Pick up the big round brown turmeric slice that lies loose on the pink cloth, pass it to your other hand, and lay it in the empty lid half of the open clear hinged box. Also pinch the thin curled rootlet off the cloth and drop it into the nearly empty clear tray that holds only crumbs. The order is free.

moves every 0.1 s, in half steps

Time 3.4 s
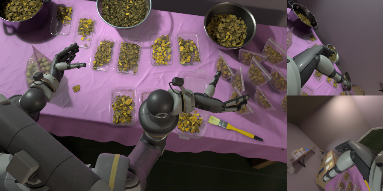C571 R564724336573508568568492427080t513490603i518589604m503590605r489590602l476588586e514801310 L454760374591496541537462415080t513510603i518411604m503411605r489410602l476412586e373809312

hold
Lm500501500
Li498500500m500516499r500509501l500502501
Li496500500m500537488r500536496l502520506
Li496500500m501546468r502553473l505545497
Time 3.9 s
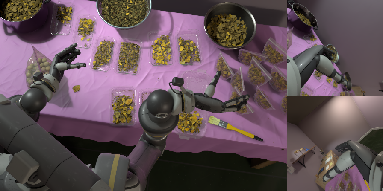C571 R564724336573508568568492427080t513490603i518589604m503590605r489590602l476588586e514801310 L454760374591496541537462415072t513510603i515411604m503440598r489436601l478426591e373809312

Lm502534464r502542457l506551473
Lm501514474r502519463l503530461
Lr501503482l501509472
Lm500501494l501500489
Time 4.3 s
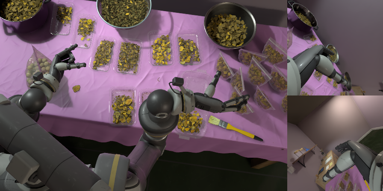C571 R564724336573508568568492427080t513490603i518589604m503590605r489590602l476588586e514801310 L454760374591496541537462415060t513511603i513412604m505463566r492467559l482467554e373809312

Lr500499496l501500495
Rm500499500
Ri498500500m500484499r500491501l500498501 Lr500500498
Ri496500500m500463488r500464495l502480506
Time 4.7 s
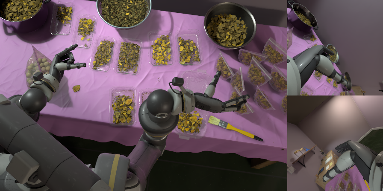C571 R564724336573508568568492427080t513490603i517589604m503579605r489583603l477586587e514801310 L454760374591496541537462415060t513511603i513412604m505464563r492466556l482467550e373809312

Ri496500500m501454468r502447472l505455497
Rm502466464r502458456l506449473
Rm501486474r502482464l503470461
Rl502491469
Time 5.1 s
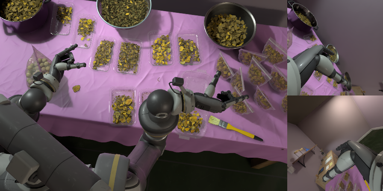C571 R564724336573508568568492427060t513490603i513588604m505537567r491533561l482532558e514801310 L454760374591496541537462415060t513511603i513412604m505464563r492467556l482467550e373809312

Rm500499494l500500489
Rt500501500i499500500r500500496l500500496 Li499500500
Rr500501497l500500498 L499498504499500502500t500499501
R499502502t500502501i500499501 L500492508498502506500t500499500i500501500
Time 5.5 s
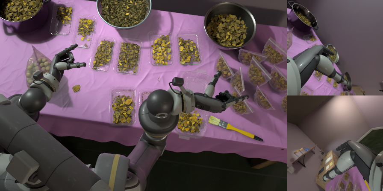C571 R564724336573508568568492427058t513491603i513587604m505536563r492534556l482532551e514801310 L454760375591497541537462415059t513510603i513413604m505464563r492467556l482467550e373809313

R500504506499498498500t500501500i501500500r500500499 L499486518497502512500
R501506511497496495500t500503501i500498501 L498480529497504518500t500491502i500509502m500500499r500499499l500500499
R500508515497494495500t500500501i499500500 L497472537495506524500t500497501i500502501r500499500l500500499
R499510518498492493500t500501501i500498501 L498468543493506531500t500497501i500505501
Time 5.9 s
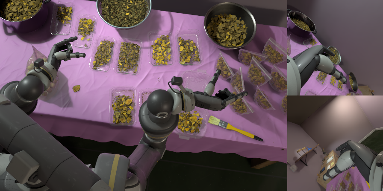C571 R564725339571507570570489430057t513492604i513586605m505536563r492534556l482532550e514803308 L453756381592512538540465415052t513505605i513417606m505464562r492466555l482467550e373803324

R500512521496492493500i500499500 L495468544494506536500t500489502i500514501m500500499r500500499l500500499e500432585
R501516523495492490500t500499500 L494472540493508538500t500502500i500499500m500500501r500501500l500500501e496428576
R498518527495490488500t500499500i500499500 L494480536491508537500t500501499i500498496m500500501l500500501e498434564
R497520530495488488500t500501500 L493488531491508537500t500502497i500497495r500500501
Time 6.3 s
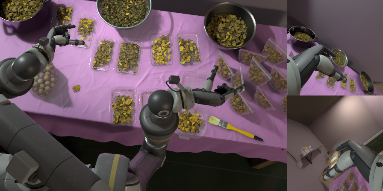C571 R564729344567504574574481435056t513492604i513584605m505536563r492534556l482532550e514806301 L452751389587538532544471415048t513503605i513422605m505464563r492467555l482467550e373789340

R499524533493486488500i500497501 L492500527491508537500t500498498i500501495
R499526531494486486500t500502500i500499500 L492508521493508539500t500496495i500502495
R498528527494486486500t500502500i500499500 L494516515493508539500t500495494i500504494
R496530526494486486500t500509501i500493501m500500499r500500499l500501499 L493524510493508538500t500496494i500503495
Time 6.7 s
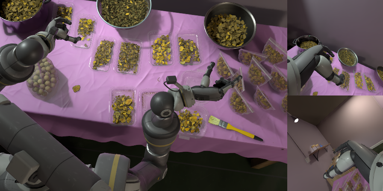C571 R563734351559502581577470444051t513495604i513582605m505536563r492534555l482532550e515810291 L450755393574563524546479414040t513497599i513426598m505464563r492466556l482467550e373779347

R495530526492486485500t500502500i500498500r500501500l500501500 L493536504491508537500t500496494i500504494
R494530521492486485500t500507501i500494501r500501500 L490544497491506537500t500495494i500503497
R495530517494486486500t500516501i500485501m500500498r500500498l501500499 L490552491491506537500t500491499i501508499m500500499r500500499l500500499
R494530515494486486500t500502500i500499500m501500500r500499500l501500500 L489562486493508538500t500500499i500501498m501500500l501500500e491492502
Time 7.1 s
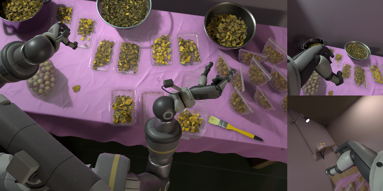C571 R562741355551500586579459454033t513508606i513570607m505536561r492534554l482533549e517812280 L447765392555582516546486412029t513490595i513432594m505464562r492466555l482467550e373775349

R490530514494486486500t500508500i500493500m500500499r500500499l500500499 L489572480493508538500t500499497i500503498l501500500e490498499
R489530509493486488500t500493499i500509499m500500501r500500501l500500501 L491578474491508537500t500499496l500500501e493506496
R488530505491486487500t500496499i500504499m500500501 L490586470491508537500i500503499e497514491
R489528503492486485500t500504499i500497499m500500501l501500500 L489590467492508535500t500496499m499500500e495518488
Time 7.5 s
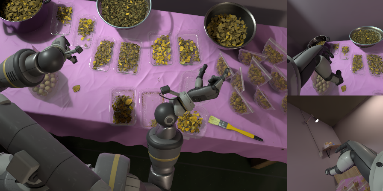C571 R559747357541500591578449465039t513504605i513575606m505536562r492534555l482533550e519813269 L444783386531595508543493410027t513489591i513434592m506464563r492466555l482467551e371776348

R487526502494486486500t500498499i500503499l500499500 L489596461492506533500t500496499i500502499e496522486
R485524500494486486500t500500499i500502500 L489600459492506533500t500493499i501506499m500500498r500500499l500500498
R486520498493488488500t499500500i500499500 L490596462493506529500t500499500i500501500m500499500r500500501l500500499
R486518498495490490500t500509500i500492500l500501500 L492594464495506526500t500498500i500502500r499500500
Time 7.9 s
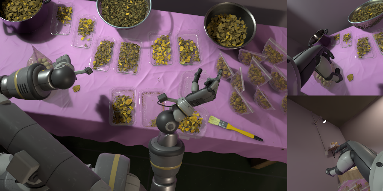C571 R556752357533501595576440474036t512506604i513573606m505536562r492534555l482532550e520812259 L441804377509600502540498408021t513485590i514438591m505463562r492466555l482467549e371781345

R488516499497490491500t501519499i501482499m500500498r500500498l501501498 L491588472496504520500t500502500i499497500m500500501r500500501
R490514499497492491500t500501500i500502499m500500501r500500501l501500500 L494582479498502514500e497522482
R492510498496494493500t500496500i500504500m500500501r500500501l500500501 L497566489e496516486
R494508498497494495500t499496500i499501500r500500501 L499552496499502502500i500499500e496512486
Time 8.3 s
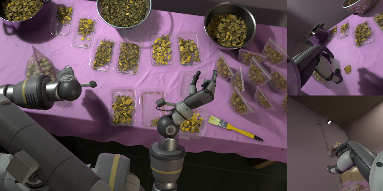C571 R553755357527502596573435480029t513512604i513570605m505536562r492534556l482533550e520811253 L440820374500600500539500408024t513486590i513435591m505463562r492466556l482467550e370786341

R496506499499496496500t500497500i500499500 L501538498e499510489
L500524500
R498502501 L500512500
hold
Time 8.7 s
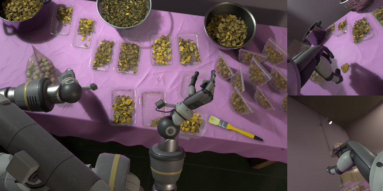C571 R553756357526502596573434481029t513510604i513568605m505536562r492534556l482533550e520811252 L440824373500600500538500408024t513486590i513435591m505463562r492466556l482467550e370788339

R500500500500498500500
hold
hold
L500504500500498500500
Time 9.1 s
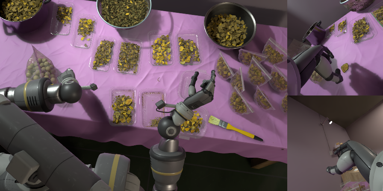C571 R553756357525502597573434482029t513510604i513568605m505536562r492534556l482533550e520811251 L440824373500600500538500408024t513486590i513435591m505463562r492466556l482467550e370788339

L500512500500496500500
L500526500500492500500
L500538500500490500500
L501542498500490500500
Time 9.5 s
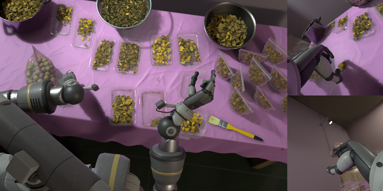C571 R553756357525502597573434482029t513510604i513568605m505536562r492534556l482533550e520811251 L440831373500600500544500410024t513486590i513435591m505463562r492466556l482467550e371790338

L501540498500492500500
L500532500
L500526500500498500500
L500518500
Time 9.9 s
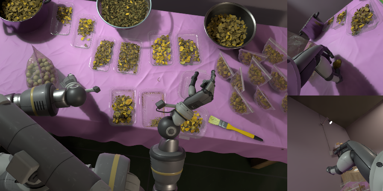C571 R553756357525502597573434482029t513510604i513568605m505536562r492534556l482533550e520811251 L440837373500600500546500411024t513486590i513435591m505463562r492466556l482467550e373793335

L500512500
Le499496504
Li500500501
R500500500
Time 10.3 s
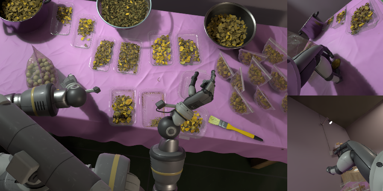C571 R553756357525502597573434482030t513510604i513568605m505536562r492534556l482533550e520811251 L440838373500600500547500412024t513486590i513435591m505463562r492466556l482467550e373793336

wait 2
Lt500497501i500503501
Lt501496501i501504501
Lt501496500i501505500
Li501505501
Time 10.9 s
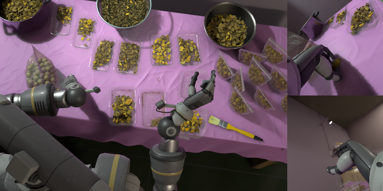C571 R553756357525502597573434482030t513510604i513568605m505536562r492534556l482533550e520811251 L440838373500600500547500411018t514482591i514439591m505463562r492466556l482467550e373793336

Li500505501
Lt500498500i500504501
Lt500497500i500505500
Lt500497500i500505500
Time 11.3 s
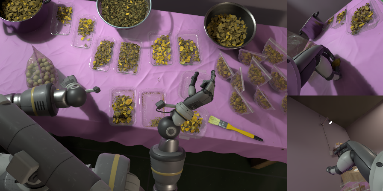C571 R553756357525502597573434482030t513510604i513568605m505536562r492534556l482533550e520811251 L440838373500600500547500412013t514480591i514445591m505463562r492466556l482467550e373793336

Lt501496500i501505500
Lt500500499i500501500
Lt500497499i500503499m500500498r500500498l500500499
Lm500500497l501500498
Lt500495499i500504499r500500497
Li501505499m500500497l501500498
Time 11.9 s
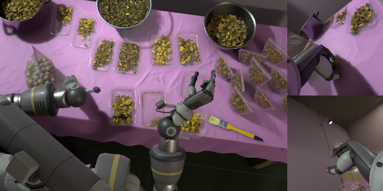C571 R553756357525502597573434482030t513510604i513568605m505536562r492534556l482533550e520811251 L440838373500600500547500411011t514478591i515445591m505463560r492466553l483467548e373793336

Lr500500498l500500498
Lm500500497r500500498l500500498
Rt500501500
R498502499498500499500t500504500i500496500 Lm500500497r500500498l500499498
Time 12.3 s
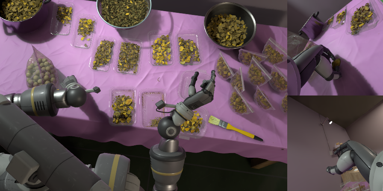C571 R553756357525502597573434482029t513510604i513568605m505536562r492534556l482533550e520811251 L440838373500600500547500411011t514478591i515445592m505463556r492467551l482467546e373793336

R496504499499498498500t500508500i500493500 L500500500
R492506500498494493500t500510500i500490500 L500494500
R486510498495490490500t500511500i500490500 L500486500m500499499r499499499l500499499
R480514496494486486500t501509498i501490498m500500499r500500499l500500499 L504472499500502500500
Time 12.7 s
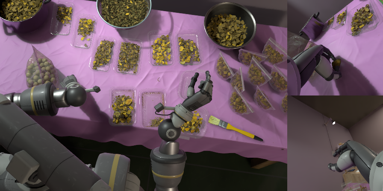C571 R550757357520503598570429488012t513522604i513557605m505536562r492534556l482533550e521810248 L440836373500600500546500411011t514478591i515445592m505463554r492466549l482466544e373793336

R474518495491482483500t500499500i500499500m500501500r500500499 L513460498501504498500
R470522495489480480500t499499500i499499500m500501500r500500501 L528452498499508496500
R466520496490478476500t500502500i500498500m500500501r500500501 L542448498498514491500i501505497r500499499
R464518496490478476500t502519494i503481493m500500498r500500498l501500499 L561446497497520489500e529482523
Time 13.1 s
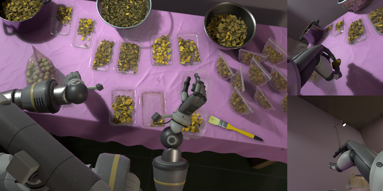C571 R543762356507508599558419503008t513524604i513553605m505537562r492534556l482533549e522807240 L447825373505600499539497408011t514478591i515445592m505462554r491465548l482465544e375791339

R461518497488478476500t500500501i499500500m500499500r500500499l501500501 L576448495496526484500e536482525
R463518497488476476500t500501500i499500500l500500501 L585448496497530482500e539484522
R463518499488476478500t499492502i498509503m500500501r500500501l500500501 L587452496497530482500e540486518
R463516499488476478500 L584454498497532480500e539484516
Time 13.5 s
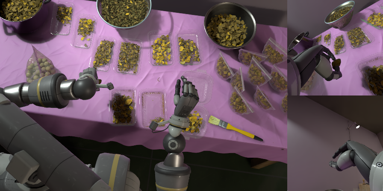C571 R534766355492517598542411519005t513526604i513551605m505536562r492534555l482533550e523805235 L465814372516599495518492402011t514478591i515445592m505462554r491465548l482465544e383787343

R464518502488476476500 L582458497496532480500e533486514
R465520504488478476500t500499501 L575464499496532480500e530488511
R469522507488478476500 L571466500497534480500e526488510
R470524510488476476500i500501500 L567468499497534480500e521490508
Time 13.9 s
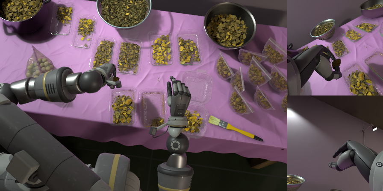C571 R527770356479528594521408532008t513524605i513553605m505537562r492534555l482533550e524804234 L482807371528595487492488401011t514478591i515445592m505462554r491465548l482465544e390784346

R471526512488476478500 L560470501496532480500e517490505
R473528515488478478500e530488511 L555476504496532480500e513492504
R473528513488478476500e533486514 L551480503497532480500
R473530515488476476500e537486517 L545484503497532480500
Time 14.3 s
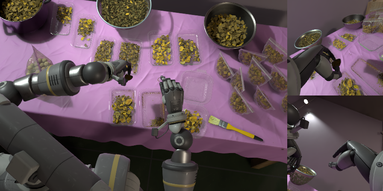C571 R520777358470540587498409541008t513524605i513554605m505537562r492534555l482533550e529802237 L494801372537590476467489406011t514478591i515445592m505462554r491465548l482465544e394782347

R474530517488476478500e539484522 L541486504496534480500
R474530517488476478500e543480523 L534492504496534480500
R475530515490478476500e545478526 L529494507498532479500
R475530514490478476500e542478527 L525498507497532480500
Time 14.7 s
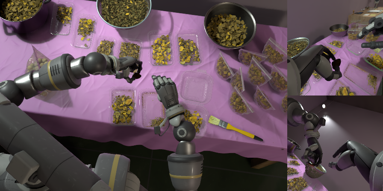C571 R515784362464552577476415546008t513524605i513554605m505537562r492534555l482533550e537799242 L501799372542583464444493418011t514478591i515445592m505462554r491465548l482465544e395782348

R477526516490478478500e539478530 L521502506495532482500
R480522513491482483500e533480529 L515500506497526482500
R483518509492486485500e527482522 L509502505498522485500
R488514507493490489500 L507504504498516491500
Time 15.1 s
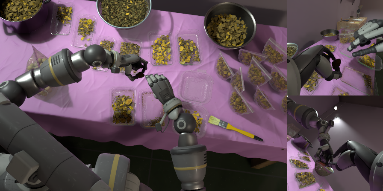C571 R510788364462562569459422547008t513524605i513554605m505537562r492534555l482533550e544795248 L504799373544578455429499430011t514478591i515445592m505462554r491465548l482465544e396782348

R494508505496494493500 L505502504500510494500
R496506501
R498502501 L500502500499502498500
R499500502500498500500
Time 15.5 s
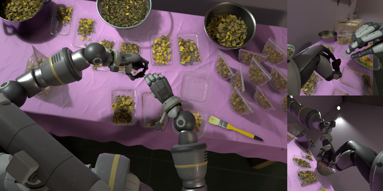C571 R510790364462563567457423548008t513524605i513554605m505537562r492534555l482533550e546793249 L505800373544576453426500432011t514478591i515445592m505462554r491465548l482465544e397782347

L500500500
hold
hold
R499502502
R496506505
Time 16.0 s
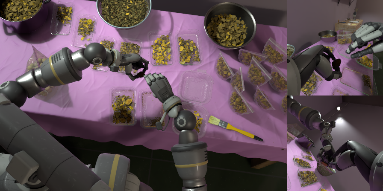C571 R510790364461563567456423547008t513524605i513554605m505537562r492534555l482533550e546794250 L505800373544576453426500432011t514478591i515445592m505462554r491465548l482465544e397782347

R492512512
R490518520
R489520522
R489520522
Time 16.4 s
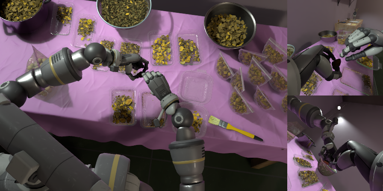C571 R508793368461563567456423547008t513524605i513554605m505537562r492534555l482533550e544796253 L505800373544576453427500432011t514478591i515445592m505462554r491465548l482465544e397782347

R490516518
R492512514
R495508509
R496506505
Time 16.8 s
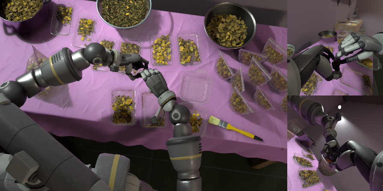C571 R506796371461563567456423547008t513524605i513554605m505537562r492534555l482533550e543798256 L505800373544576453427500432011t514478591i515445592m505462554r491465548l482465544e397782347

hold
hold
R500500500t500503499i500499500
Rt500506500i500496501
Ri500496500
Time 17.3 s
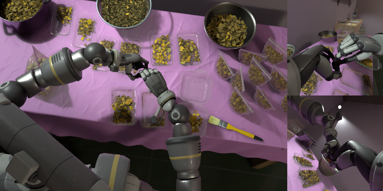C571 R506796371461563567456423547004t513528605i513552606m505537562r492534555l482533550e542798256 L505800373544576453427500432011t514478591i515445592m505462554r491465548l482465544e397782347

Rt500504500i501495500
Rt500500499i501494500
hold
Ri501494500
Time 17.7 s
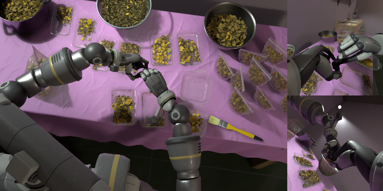C571 R506796371461563567456423547000t513528604i514546606m505537562r492534555l482533550e542798256 L505800373544576453427500432011t514478591i515445592m505462554r491465548l482465544e397782347

Rt500504499i500496498
Rt501509498i501492496m500500498r500500498l500500498
Rt501514496i502490495m500500497
Ri502491496r500500497l501500498
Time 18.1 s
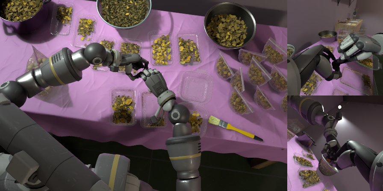C571 R506796372461563567456423547000t513529604i515541605m505537560r492534553l482533548e542798256 L505800373544576453426500432011t514478591i515445592m505462554r491465548l482465544e397782347

Ri501492496m500500497l501501498
Ri501492496r500500498
Ri501493496m500500497r500500498l500500498
hold
Ri501493496m500500497r500500498l500500498 Lt500498499i500504498
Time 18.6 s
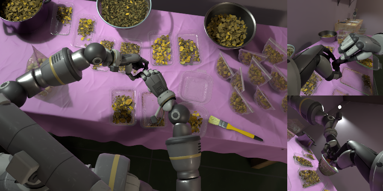C571 R506796372461563567456423547000t513530604i514541605m505537557r492534551l482533546e542798256 L505800373544576453427500432011t514478591i515445592m505462554r491465548l482465544e397782347

Lt500499500i500501500
Ri501493496m500500498r500501498l500501498 Lt500501500i500499500
hold
Rt502513496i502493496m500501498 Lt500501500i500499500
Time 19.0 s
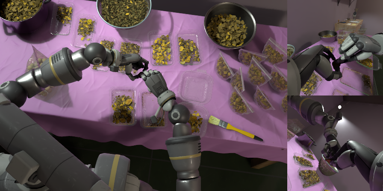C571 R506796371461563567456423547000t512530604i514541605m505537554r492534548l482534544e542798256 L505800373544576453427500432013t514479591i515444592m505462554r491465548l482465544e397782347

Lt500502500i500498500
Ri501493496r500501499l500501499 Lt500504500i500496500
Lt499507501i499493500m500501503r500500502l500500501
Lt499504500i499494500m500500505
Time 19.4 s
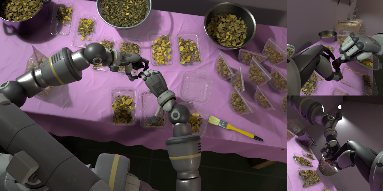C571 R506796371461563567456423547000t511530604i514541605m505538553r492535548l482535543e542798256 L505800373544576453427500432019t514483591i515440592m505463555r491465549l482465544e397782347

Lt499502499m500500505r500501505l500501504
Lm500500505l500501503
Rt504513496i501493497r499501499 Lr500501504l500500503
Ll500500501
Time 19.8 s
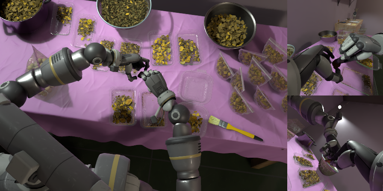C571 R506796371461563567456423547000t511530604i514541605m505538552r492536547l482535543e542798256 L505800373544576453427500432023t513485591i514436592m505463561r492466554l482466548e397782347

R503498497 L499502502m500500501r500500502l500500501
R506494493 L497504503l500500501
R512490489 L491504508499500502500
R519488485498502499500 L481504513
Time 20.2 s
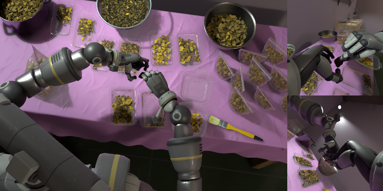C571 R507795370462563567456423547000t511530604i514541605m505538552r491536547l482535543e543797255 L504800374544576452427500432023t513485590i514436592m505463562r492466555l481466549e397782347

R536492485496504501500 L472500519
R554498493492504500500 L460498522
R573514501488506499500t505514495i501494497 L450492527
R583526508488508499500e520482502 L442488527
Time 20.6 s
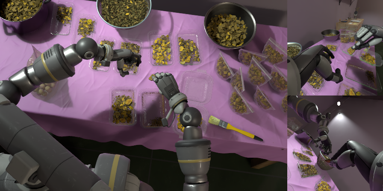C571 R518795368464567565458426553000t512530604i514541605m505538552r491536547l482535543e546794253 L496800379543576452427500432023t513485590i514436592m505463562r492466556l481466549e391781348

R588538512486508498500e516486509 L438484527
R592546515484508497500e513492519 L436482527
R591552516486508498500e510496524 L436480527
R587560515486508498500 L441484524
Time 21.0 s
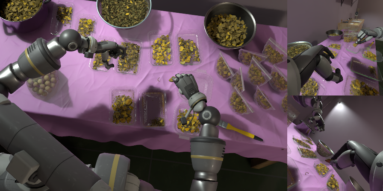C571 R537805371468574559460433563000t512530604i514542605m505538552r491536547l482535543e549792256 L482796384544577453427500432023t513485590i514436592m505463562r492466556l481466549e381780348

R581564516486508498500 L452484521
R573566513488508499500 L464488515
R559568511490506497500 L476494512
R544566507492504498500 L485498508
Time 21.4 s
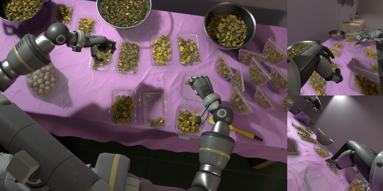C571 R553819374472579554463439570000t512530604i514542605m505538552r491536547l482535543e548793263 L474794388544576453427500432023t513485590i514436592m505463562r492466556l481466549e376779348

R528556504494504498500 L493498502
R514546502
R506534502 L500500500
R502524501
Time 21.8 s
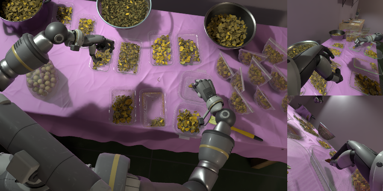C571 R557829375473581553463441572000t512530604i514542605m505538552r491536547l482535543e546796268 L473793388543577452427500432023t513485590i514436592m505463562r492466556l481466549e375779348

R502512501
R500506500
hold
R500502500
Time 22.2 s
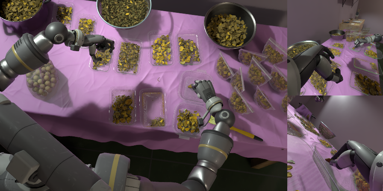C571 R557831375474581553463441572000t513530604i514542605m505538552r491536547l482535543e545797268 L473793388543577452426500432023t513485590i514436592m505463562r492466556l481466549e375779348

hold
hold
hold
hold
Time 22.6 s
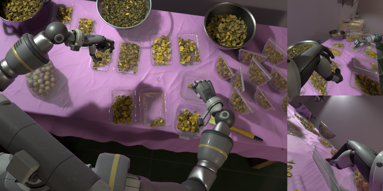C571 R557831375474581553463441572000t513530604i514542605m505538552r491536547l482535543e545797268 L473794388543576452426500432023t513485590i514436592m505463562r492466556l481466549e375779348

hold
hold
hold
hold
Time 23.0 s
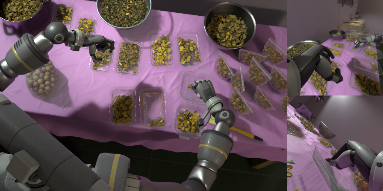C571 R557831375474581553463441572000t513530604i514542605m505538552r491536547l482535543e545797268 L473793388543576452426500432023t513485590i514436592m505463562r492466556l481466549e375779348

hold
hold
hold
hold
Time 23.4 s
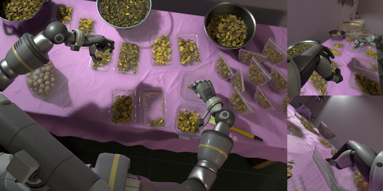C571 R557831375474581553463441572000t513530604i514542605m505538552r491536547l482535543e545797268 L473793388543576452426500432023t513485590i514436592m505463562r492466556l481466549e375779348

hold
hold
hold
hold
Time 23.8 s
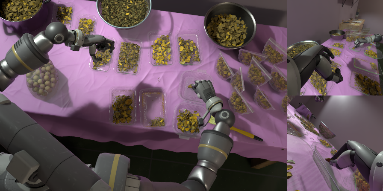C571 R557831375474581553463441572000t513531604i514542605m505538552r491536547l482535543e545797268 L473793388543576452426500432023t513485590i514436592m505463562r492466556l481466549e375779348

hold
hold
hold
hold
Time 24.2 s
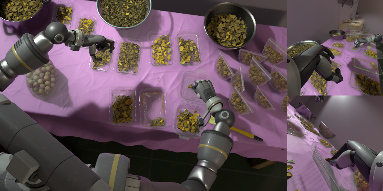C571 R557831375474581553463441572000t513531604i514542605m505538552r491536547l482535543e545797268 L473793388543576452426500432023t513485590i514436592m505463562r492466556l481466549e375779348

hold
hold
hold
hold
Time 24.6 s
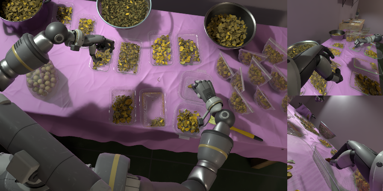C571 R557831375474581553463441572000t513531604i514542605m505538552r491536547l482535543e545797268 L473793388543576452426500432023t513485590i514436592m505463562r492466556l481466549e375779348

hold
hold
hold
hold
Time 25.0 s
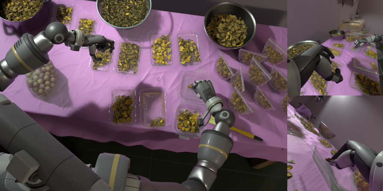C571 R557831375474581553463441572000t513531604i514543605m505538552r491536547l482535543e545797268 L473793388543576452426500432023t513485590i514436592m505463562r492466556l481466549e375779348

hold
hold
Rt502513495i501493496
hold
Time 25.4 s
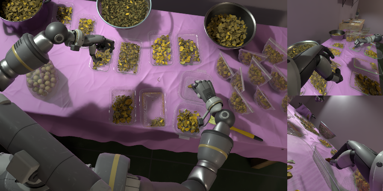C571 R557831375474581553463441572000t513532604i514544606m505538552r491536547l482535543e545797268 L473793388543576452426500432023t513485590i514436592m505463562r492466556l481466549e375779348

hold
Rt502510496i502490496
hold
hold
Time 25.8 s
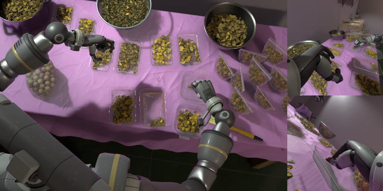C571 R557831375474581553463441572000t513534603i514545605m505538553r491536547l482535543e545797268 L473793388543576452426500432023t513485590i514436592m505463562r492466556l481466549e375779348

hold
hold
hold
hold
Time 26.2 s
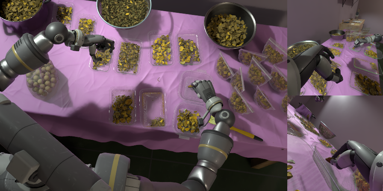C571 R557831375474581553463441572000t513534603i514545605m505538553r491536547l482535543e545797268 L473793388543576452426500432023t513485590i514436592m505463562r492466556l481466549e375779348

hold
hold
hold
hold
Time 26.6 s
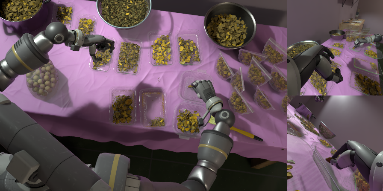C571 R557831375474581553463441572000t513534603i514545605m505538553r491536547l482535543e545797268 L473793388543576452426500432023t513485590i514436592m505463562r492466556l481466549e375779348

hold
hold
hold
hold
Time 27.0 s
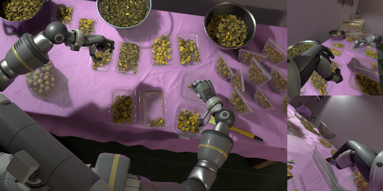C571 R557831375474581553463441572000t513534603i514545605m505538553r491536547l482535543e545797268 L473793388543576452426500432023t513485590i514436592m505463562r492466556l481466549e375779348

Rt502509497i502488495
hold
hold
hold
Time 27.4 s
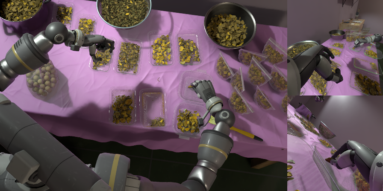C571 R557831375474581553463441572000t513533603i516545605m505538552r491536547l482535543e545797268 L473793388543576452426500432023t513485590i514436592m505463562r492466556l481466549e375779348

hold
hold
hold
hold
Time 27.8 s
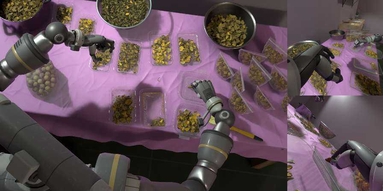C571 R557831375474581553463441572000t513533603i516545605m505538552r491536547l482535543e545797268 L473793388543576452426500432023t513485590i514436592m505463562r492466556l481466549e375779348

hold
hold
hold
hold
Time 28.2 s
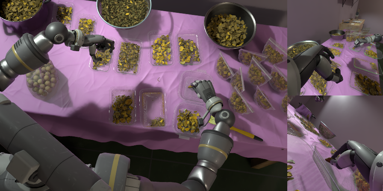C571 R557831375474581553463441572000t513533603i516545605m505538552r491536547l482535543e545797268 L473793388543576452426500432023t513485590i514436592m505463562r492466556l481466549e375779348

hold
hold
hold
hold
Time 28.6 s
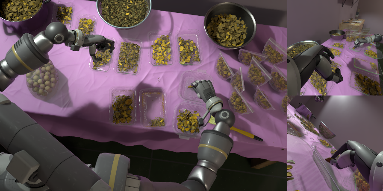C571 R557831375474581553463441572000t513533603i516545605m505538552r491536547l482535543e545797268 L473793388543576452426500432023t513485590i514436592m505463562r492466556l481466549e375779348

hold
hold
Rt503509497
hold
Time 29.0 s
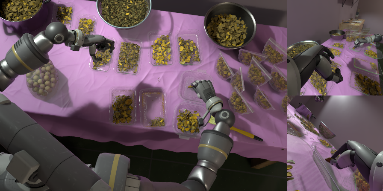C571 R557831375474581553463441572000t513533603i516545605m505538552r491536547l482535543e545797268 L473793388543576452426500432023t513485590i514436592m505463562r492466556l481466549e375779348

hold
hold
hold
hold
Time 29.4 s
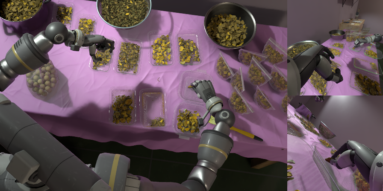C571 R557831375474581553463441572000t513533603i516545605m505538552r491536547l482535543e545797268 L473793388543576452426500432023t513485590i514436592m505463562r492466556l481466549e375779348

hold
hold
hold
hold
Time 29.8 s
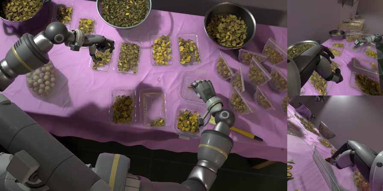C571 R557831375474581553463441572000t513533603i516545605m505538552r491536547l482535543e545797268 L473793388543576452426500432023t513485590i514436592m505463562r492466556l481466549e375779348

hold
hold
Rt504509497
hold
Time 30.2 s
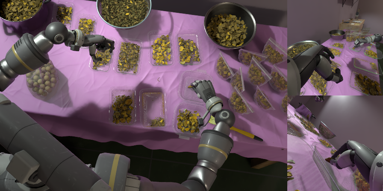C571 R557831375474581553463441572000t514533603i516545605m505538552r491536547l482535543e545797268 L473793388543576452426500432023t513485590i514436592m505463562r492466556l481466549e375779348

hold
hold
hold
hold
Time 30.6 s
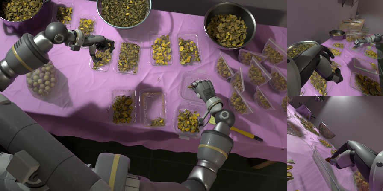C571 R557831375474581553463441572000t514533603i516545605m505538552r491536547l482535543e545797268 L473793388543576452426500432023t513485590i514436592m505463562r492466556l481466549e375779348

hold
hold
hold
hold
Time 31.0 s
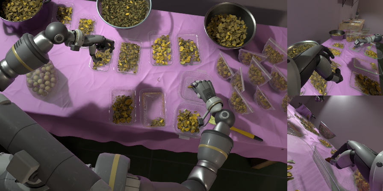C571 R557831375474581553463441572000t514533603i516545605m505538552r491536547l482535543e545797268 L473793388543576452426500432023t513485590i514436592m505463562r492466556l481466549e375779348

hold
hold
hold
Ri500489496
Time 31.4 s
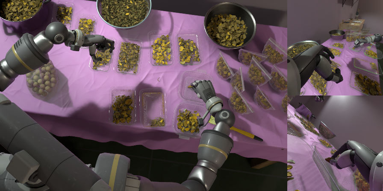C571 R557831375474581553463441572000t514533603i516545605m505538552r491536547l482535543e545797268 L473793388543576452426500432023t513485590i514436592m505463562r492466556l481466549e375779348

Rt501504499i500495499
Rt500499500i501500500
Ri501500500
Ri500501500
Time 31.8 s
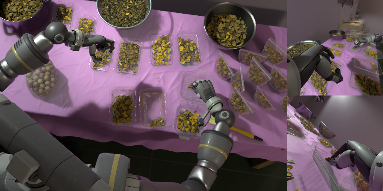C571 R557831375474581553463441572000t514531604i516546606m505538552r491536547l482535543e545797268 L473793388543576452426500432023t513485590i514436592m505463562r492466556l481466549e375779348

Rt500499500
Rt500498500i500502499
Rt500494500i500507499m500500502r500499501l500499501
Rt499494500i498507499m500499505l500500502
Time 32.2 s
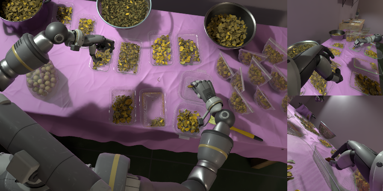C571 R557831375474581553463441572001t514529604i516549605m505538553r491536547l482535543e545797268 L473793388543576452426500432023t513485590i514436592m505463562r492466556l481466549e375779348

Ri498506500m500500505r500498505l500499503
Ri498502500m500500505r500499504l501497504
R501500498m500500502l501498504
R504500495i499500500m500500502r500500502l500500503
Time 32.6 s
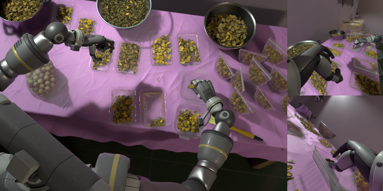C571 R557831374474581553463441572008t513525604i513554605m505537559r491534551l482533547e545797268 L473793388543576452426500432023t513485590i514436592m505463562r492466556l481466549e375779348

R505498491m500500502l500500502
R506494485t500500501r500500502
R508482481m500500502l501500501
R510468480r500500502e518480474
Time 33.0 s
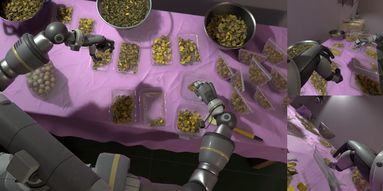C571 R558830372474581553463441572009t513524605i513554605m505537561r491534554l482533549e546796265 L473794388543576452426500432023t513485590i514436592m505463562r492466556l481466549e375779348

R510448480
R510432480m500500501
R507436483r500500501
R505452489
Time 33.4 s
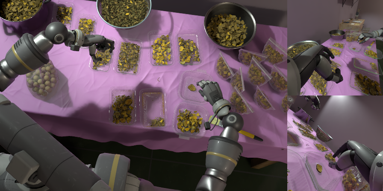C571 R561817368474581553463441572008t513524605i513554605m505537562r491534555l482533550e551790259 L473793388543576452426500432023t513485590i514436592m505463562r492466556l481466549e375778348

R504474493
hold
R500498500
hold
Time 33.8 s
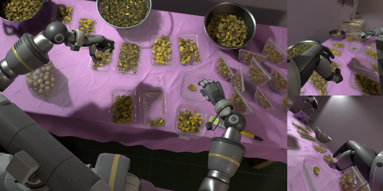C571 R561814367474581553463441572008t513524605i513554605m505537562r491534555l482533550e552788258 L473794388543576452426500432023t513485590i514436592m505463562r492466556l481466549e375779348

hold
hold
hold
hold
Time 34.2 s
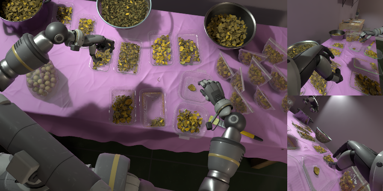C571 R561814367474581553463441572008t513524605i513554605m505537562r491534555l482533550e552788258 L473793388543576452426500432023t513485590i514436592m505463562r492466556l481466549e375778348

hold
hold
hold
hold
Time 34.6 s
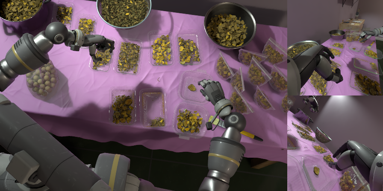C571 R561814367474581553463441572008t513524605i513554605m505537562r491534555l482533550e552788258 L473793388543576452426500432023t513485590i514436592m505463562r492466556l481466549e375778348

hold
hold
hold
hold
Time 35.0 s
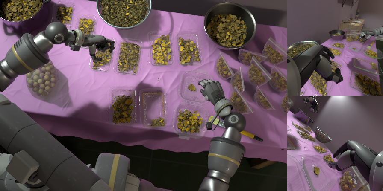C571 R561814367474581553463441572008t513524605i513554605m505537562r491534555l482533550e552788258 L473793388543576452426500432023t513485590i514436592m505463562r492466556l481466549e375778348

hold
hold
hold
hold
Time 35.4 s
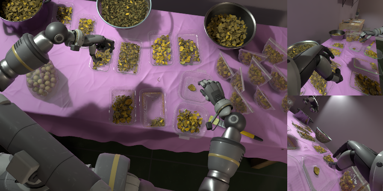C571 R561814367474581553463441572008t513524605i513554605m505537562r491534555l482533550e552789258 L473793388543576452426500432023t513485590i514436592m505463562r492466556l481466549e375778348

hold
hold
hold
hold
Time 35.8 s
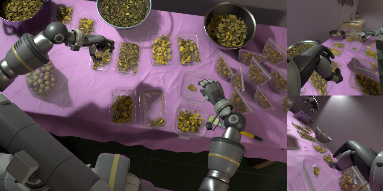C571 R561814367474581553463441572008t513524605i513554605m505537562r491534555l482533550e552788258 L473793388543576452426500432023t513485590i514436592m505463562r492466556l481466549e375778348

hold
hold
hold
hold
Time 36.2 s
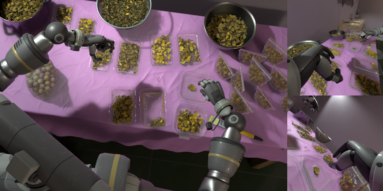C571 R561814367474581553463441572008t513524605i513554605m505537562r491534555l482533550e552788258 L473793388543576452426500432023t513485590i514436592m505463562r492466556l481466549e375778348

hold
hold
hold
hold
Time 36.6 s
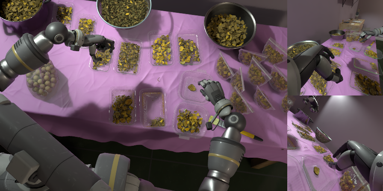C571 R561814367474581553463441572008t513524605i513554605m505537562r491534555l482533550e552788258 L473793388543576452426500432023t513485590i514436592m505463562r492466556l481466549e375778348

hold
hold
hold
hold
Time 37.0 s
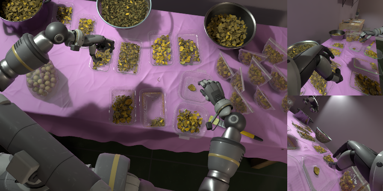C571 R561814367474581553463441572008t513524605i513554605m505537562r491534555l482533550e552788258 L473793388543576452426500432023t513485590i514436592m505463562r492466556l481466549e375778348

hold
hold
hold
hold
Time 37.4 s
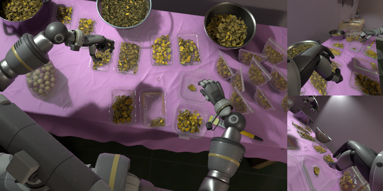C571 R561814367474581553463441572008t513524605i513554605m505537562r491534555l482533550e552788258 L473793388543576452426500432023t513485590i514436592m505463562r492466556l481466549e375778348

hold
hold
hold
hold
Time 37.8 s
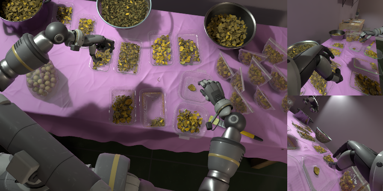C571 R561814367474581553463441572008t513524605i513554605m505537562r491534555l482533550e552788258 L473793388543576452426500432023t513485590i514436592m505463562r492466556l481466549e375778348

hold
hold
hold
hold
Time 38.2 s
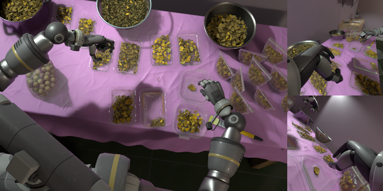C571 R561814367474581553463441572008t513524605i513554605m505537562r491534555l482533550e552788258 L473793388543576452426500432023t513485590i514436592m505463562r492466556l481466549e375778348

hold
hold
hold
Ri500501501
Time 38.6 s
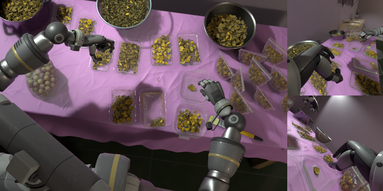C571 R561814367474581553463441572008t513524605i513554605m505537562r491534555l482533550e552788258 L473793388543576452426500432023t513485590i514436592m505463562r492466556l481466549e375778348

Rt499495501i499506502
Rt499484502i499517502
Rt500473500i500527499
Rt501472498i501527497
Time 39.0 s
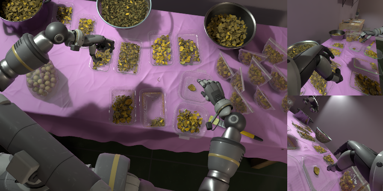C571 R561814367474581553463441572032t512509607i512572607m505537562r491534555l482533550e552788258 L473793388543576452426500432023t513485590i514436592m505463562r492466556l481466549e375778348

Rt501480497
hold
hold
hold
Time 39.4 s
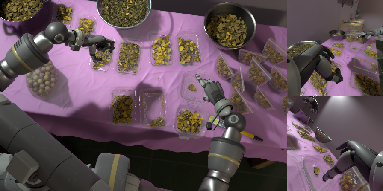C571 R561814367474581553463441572060t513490603i513589604m505537562r491534555l482533550e552788258 L473793388543576452426500432023t513485590i514436592m505463562r492466556l481466549e375778348

hold
R498500501498498499500t500505501i500494501
R493498504497494497500t500508500i500491499
R485498508496488493500t500510496i500489494
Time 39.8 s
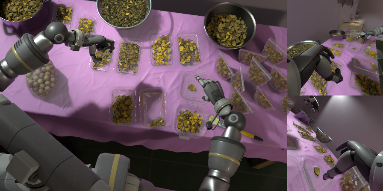C571 R560814367473582551462442572052t513494604i513582605m505537562r491534555l482533550e553788258 L473793388543576452426500432023t513485590i514436592m505463562r492466556l481466549e375778348

R478498512495482490500t500511490i500490490
R468498518491476487500t500510488i500491489
R463498520490472485500t500510491i500491493
R458500521488468484500t500510495i500491497
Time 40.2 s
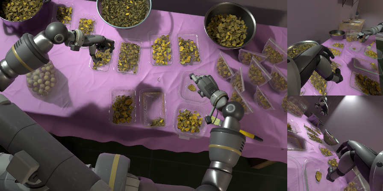C571 R554813370473587542445451567031t513508593i513569592m505537562r491534555l482533550e556785265 L473793388543577452427500432023t513485590i514436592m505463562r492466556l481466549e375778348

R458502521488468484500t501511498i501490499
R458504521489468482500t501510499i501490500
R456508520489466482500t501509500i501495500
R456510522489466482500t500504500i500499500
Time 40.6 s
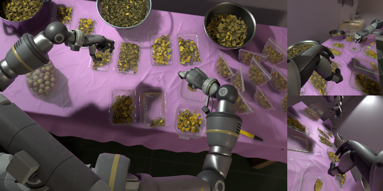C571 R545815374476593528424464555013t514521591i514557592m505537562r491534555l482533550e557782276 L473793388543577452427500432023t513485590i514436592m505463562r492466556l481466549e375778348

R456514522489468482500t499497500i500497499m500500499r500500499
R456516522489468482500i500498500m500499500r501500500
R456518522489468482500t500499500i500498500r500500501
R454520522489468482500t501504500r500500501
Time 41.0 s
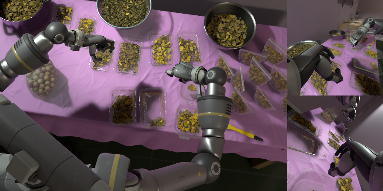C571 R536818378484598515409479537014t513519591i514556592m505536562r492534555l482533550e554781290 L473793388543577452427500432023t513485590i514436592m505463562r492466556l481466549e375778348

R454524522488468484500t501505500
R456526520488468484500t500502499i500497499r500500499
R459526519490470485500i500499500
R466522517492474485500i500499500
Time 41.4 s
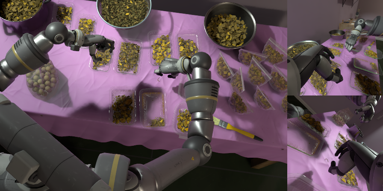C571 R527824382494600504401493516009t514523590i515554591m505536562r492534555l482533550e548781303 L473794388543577452427500432023t513485590i514436592m505463562r492466556l481466549e375778348

R473518515493480488500t501501500i500501500
R481514509496486493500
R488510505497492497500
hold
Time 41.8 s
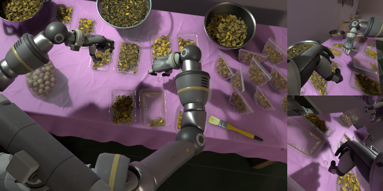C571 R523827384499600500400499505009t515524590i515555591m505536562r492534555l482533550e543781309 L473794388543577452427500432023t513485590i514436592m505463562r492466556l481466549e375779348

hold
R500500500501500498500
hold
R500500500500500500500
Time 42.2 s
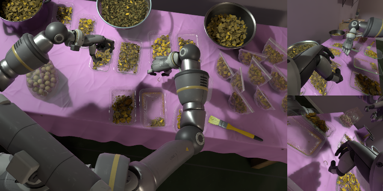C571 R522827384500600500400500504009t515524590i515555591m505536562r492534555l482533550e543781310 L473793388543576452427500432023t513485590i514436592m505463562r492466556l481466549e375778348

hold
hold
R499506498500496500500
R499514498500492500500
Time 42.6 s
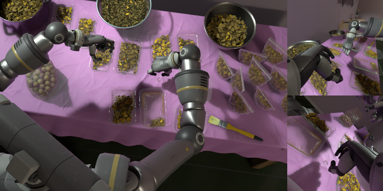C571 R522827384500600500400500503009t515524590i515555591m505536562r492534555l482533550e543781310 L473793388543576452426500432023t513485590i514436592m505463562r492466556l481466549e375778348

R499524496500490500500
R499530498500488500500
R499534498
R498532499500496500500
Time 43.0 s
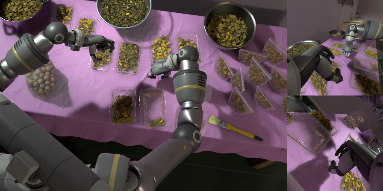C571 R522833384500600500400500496009t515524590i515555591m505536562r492534555l482533550e541782311 L473794388543576452426500432023t513485590i514436592m505463562r492466556l481466549e375779348

R501528498
R500522500
R500516500
R500510500
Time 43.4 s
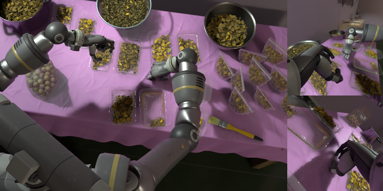C571 R522838383500600500400500495009t515524590i515555591m505536562r492534555l482533550e539783312 L473793388543576452426500432023t513485590i514436592m505463562r492466556l481466549e375778348

R500504500
Ri500500501
hold
Rt499500500
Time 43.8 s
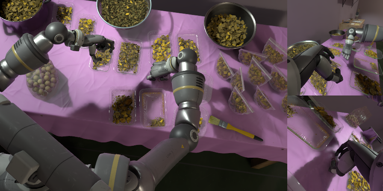C571 R522838384500600500400500495008t515524590i515554591m505536562r492534555l482533550e539783312 L473794388543576452427500432023t513485590i514436592m505463562r492466556l481466549e375778348

Rt499500501
hold
Rt500504500i500497501
Ri500496501
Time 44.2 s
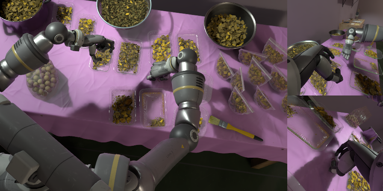C571 R522838384500600500400500495007t514525590i515554591m505536562r492534555l482533550e539783312 L473794388543576452427500432023t513485590i514436592m505463562r492466556l481466549e375779348

Rt500504500i500496501
Ri500496500
Ri500496500
Rt500501500i500496501
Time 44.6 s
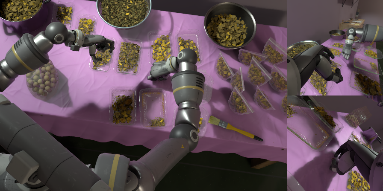C571 R522838384500600500400500495001t514529590i515549591m505536562r492534555l482533550e539783312 L473794388543576452426500432023t513485590i514436592m505463562r492466556l481466549e375779348

Rt500503500i500496501
Rt500503500i500496500
Rt500504500i500496500
Rt500501500
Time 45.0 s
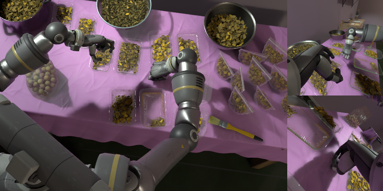C571 R522838384500600500400500495000t514531590i516545591m505536562r492534555l482533550e539783312 L473793388543576452426500432023t513485590i514436592m505463562r492466556l481466549e375779348

Rt500501499i500499499
Rt501503498i501497498m500500498r500500498l500500498
R502500499m500500497
R502494499t501504498r500500497
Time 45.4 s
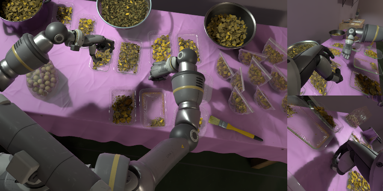C571 R522838383500600500400500495000t515531590i516544591m505536560r492534554l482533548e539783312 L473794388543576452426500432023t513485590i514436592m505463562r492466556l481466549e375779348

R500478500t500503499m500500497l501500498
R500460500t500502499i499499500r500500498
R500458500i500499500m500500498r500501498l500501498e516484496
R500466500m500501499e513484498
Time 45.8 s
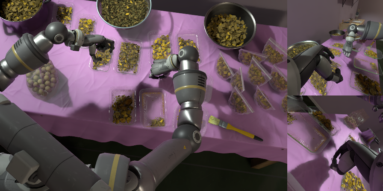C571 R522832383500600500400500495000t514532590i516544591m506536557r492534551l482533546e541781311 L473793388543577453426500432023t513485590i514436592m505463562r492466556l481466549e375778348

R500480500i500498499
hold
hold
hold
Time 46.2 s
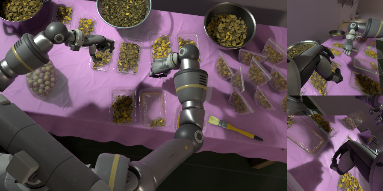C571 R522829383500600500400500495000t514532590i516544591m506537557r492535550l482534545e542780311 L473794388543576452426500432023t513485590i514436592m505463562r492466556l481466549e375778348

hold
hold
hold
hold
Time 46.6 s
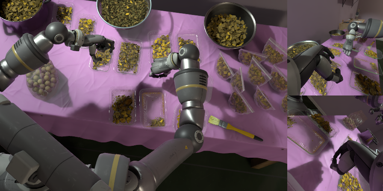C571 R522829383500600500400500496000t514532590i516544591m506537557r492535550l482534545e542780311 L473793388543576452426500432023t513485590i514436592m505463562r492466556l481466549e375778348

hold
hold
hold
hold
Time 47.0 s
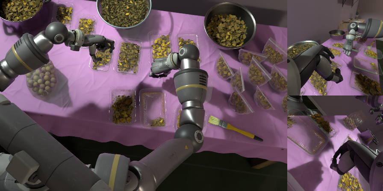C571 R522829383500600500400500495000t514532590i516544591m506537557r492535550l482534545e542780311 L473793388543576452426500432023t513485590i514436592m505463562r492466556l481466549e375778348

hold
hold
R499498496501502502500
R497496491502506507500
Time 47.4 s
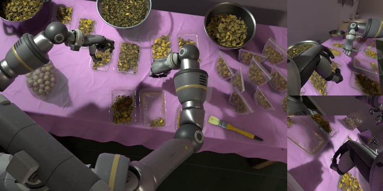C571 R522829383499600500400499496000t514532590i516544591m506537557r492535550l482534545e543780310 L473793388543576452426500432023t513485590i514436592m505463562r492466556l481466549e375778348

R496492480503512511500
R494490471504516516500
R493488460504520520500
R491488453505522524500
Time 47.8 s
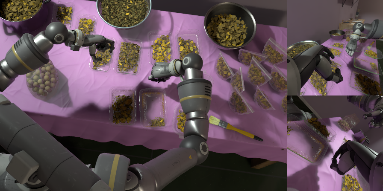C571 R520827377489599504401489507000t514532590i516544591m506537557r492535550l482534545e547783300 L473793388543576452426500432023t513485590i514436592m505463562r492466556l481466549e375778348

R491490452505524526500
R489492451505526526500
R489496451505526526500
R489500451505524526500
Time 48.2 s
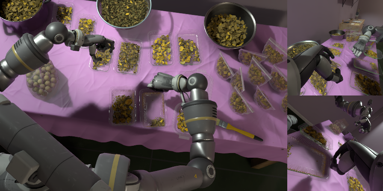C571 R518825367471595511408470524000t514532590i516544591m506537557r492535550l482534545e552787283 L473793388543576452426500432023t513485590i514436592m505463562r492466556l481466549e375778348

R491504453505524524500
R490508455506522523500
R492518462504518520500e495510438
R493526473504514516500
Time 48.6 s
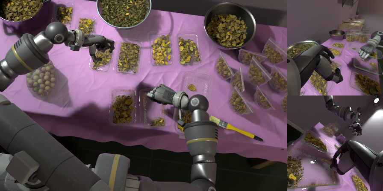C571 R515826358458589520419454537000t514532590i516544591m506537557r492535550l482534545e552789267 L473793388543576452426500432023t513485590i514436592m505463562r492466556l481466549e375778348

R496530484502510509500
R497530491501504504500
R499524498
R500516500
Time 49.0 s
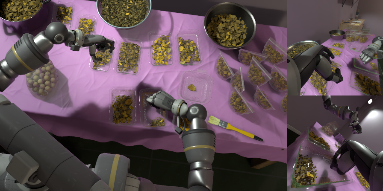C571 R515832356455587523423450540000t514532590i516544591m506537557r492535550l482534545e549792263 L473793388543576452426500432023t513485590i514436592m505463562r492466556l481466549e375778348

R500508500
hold
hold
hold
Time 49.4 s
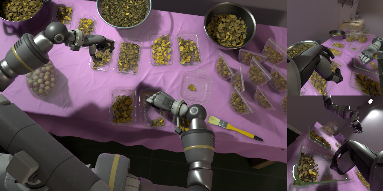C571 R515833356455587523423450540000t514532590i516544591m506537557r492535550l482534545e549793264 L473793388543576452426500432023t513485590i514436592m505463562r492466556l481466549e375778348

hold
hold
hold
hold
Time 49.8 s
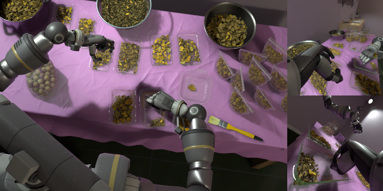C571 R515833356455587523423450540000t514532590i516544591m506537557r492535550l482534545e549793264 L473793388543576452427500432023t513485590i514436592m505463562r492466556l481466549e375778348

hold
R500498500t501501500
Rt500501500i500499499
R500496500t499500500i500501500
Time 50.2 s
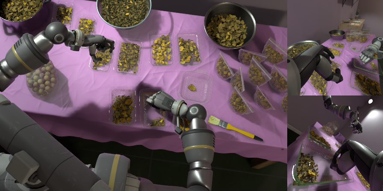C571 R515833356456587523423450540000t515532590i516544591m506537557r492535550l482534545e549792264 L473793388543576452427500432023t513485590i514436592m505463562r492466556l481466549e375778348

R500496500t500499500
R500492500i500501500
R502484501t500498500i499503500m500500501r500500501l500500501
R504470499t500495500i499506500m500500502r500500502l500499502
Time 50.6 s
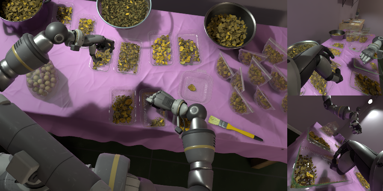C571 R515831356456587523423450540000t515531590i516546591m506537557r492535550l482534546e550792263 L473794388543576452426500432023t513485590i514436592m505463562r492466556l481466549e375778348

R510454495t500498500i500503500r500500503l500499503
R520438489t500496500i499504500m500500502
R527428485m500500502l501499502
R530430484t500494501i499506500r500500502l500500501e531456480
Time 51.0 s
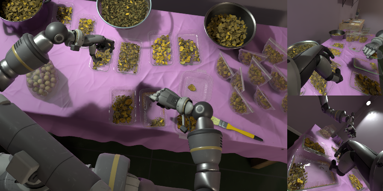C571 R518821354456587523423450540004t514527590i515551591m506537559r492534553l482533548e555786260 L473793388543576452426500432023t513485590i514436592m505463562r492466556l481466549e375778348

R528438483t500497500i500502500m500500502l500500501
R522456488t500495500i500504500
R512474493t499493500i499506500m500500502r500499501
R507488498i499507500
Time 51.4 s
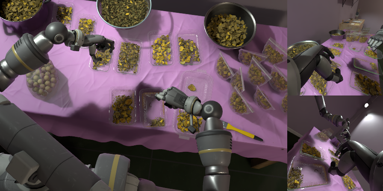C571 R523809351456587523423450540014t514520590i515557591m506537562r492534555l482533550e559779258 L473793388543576452426500432023t513485590i514436592m505463562r492466556l481466549e375778348

Rt499497500
R500500500
hold
hold
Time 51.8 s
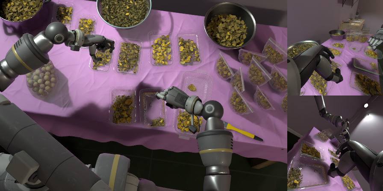C571 R523808351456587523423450540019t513517590i514561591m506537563r492533556l482533550e559779258 L473794388543576452426500432023t513485590i514436592m505463562r492466556l481466549e375778348

hold
hold
hold
hold
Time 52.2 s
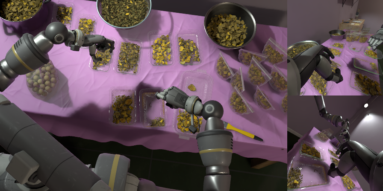C571 R523808351456587523423450540019t513517590i514561591m506537563r492533556l482533550e559779258 L473793388543576452426500432023t513485590i514436592m505463562r492466556l481466549e375778348

hold
hold
hold
hold
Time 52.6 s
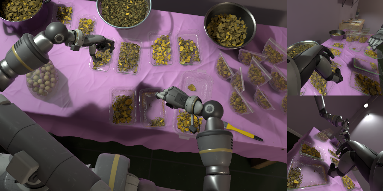C571 R523808351456587523423450540019t513517590i514561591m506537563r492533556l482533550e559779258 L473793388543576452426500432023t513485590i514436592m505463562r492466556l481466549e375778348

hold
hold
hold
hold
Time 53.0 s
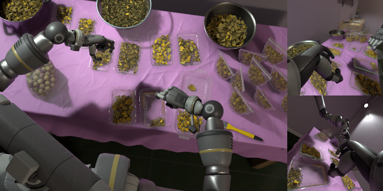C571 R523808351456587523423450540019t513517590i514561591m506537563r492533556l482533550e559779258 L473793388543576452426500432023t513485590i514436592m505463562r492466556l481466549e375778348

hold
hold
hold
hold
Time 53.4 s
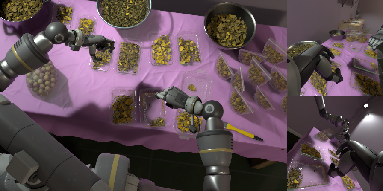C571 R523808351456587523423450540019t513517590i514561591m506537563r492533556l482533550e559779258 L473793388543576452426500432023t513485590i514436592m505463562r492466556l481466549e375778348

hold
hold
hold
hold
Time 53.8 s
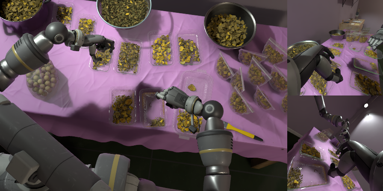C571 R523808351456587523423450540019t513517590i514561591m506537563r492533556l482533550e559779258 L473793388543576452426500432023t513485590i514436592m505463562r492466556l481466549e375778348

done
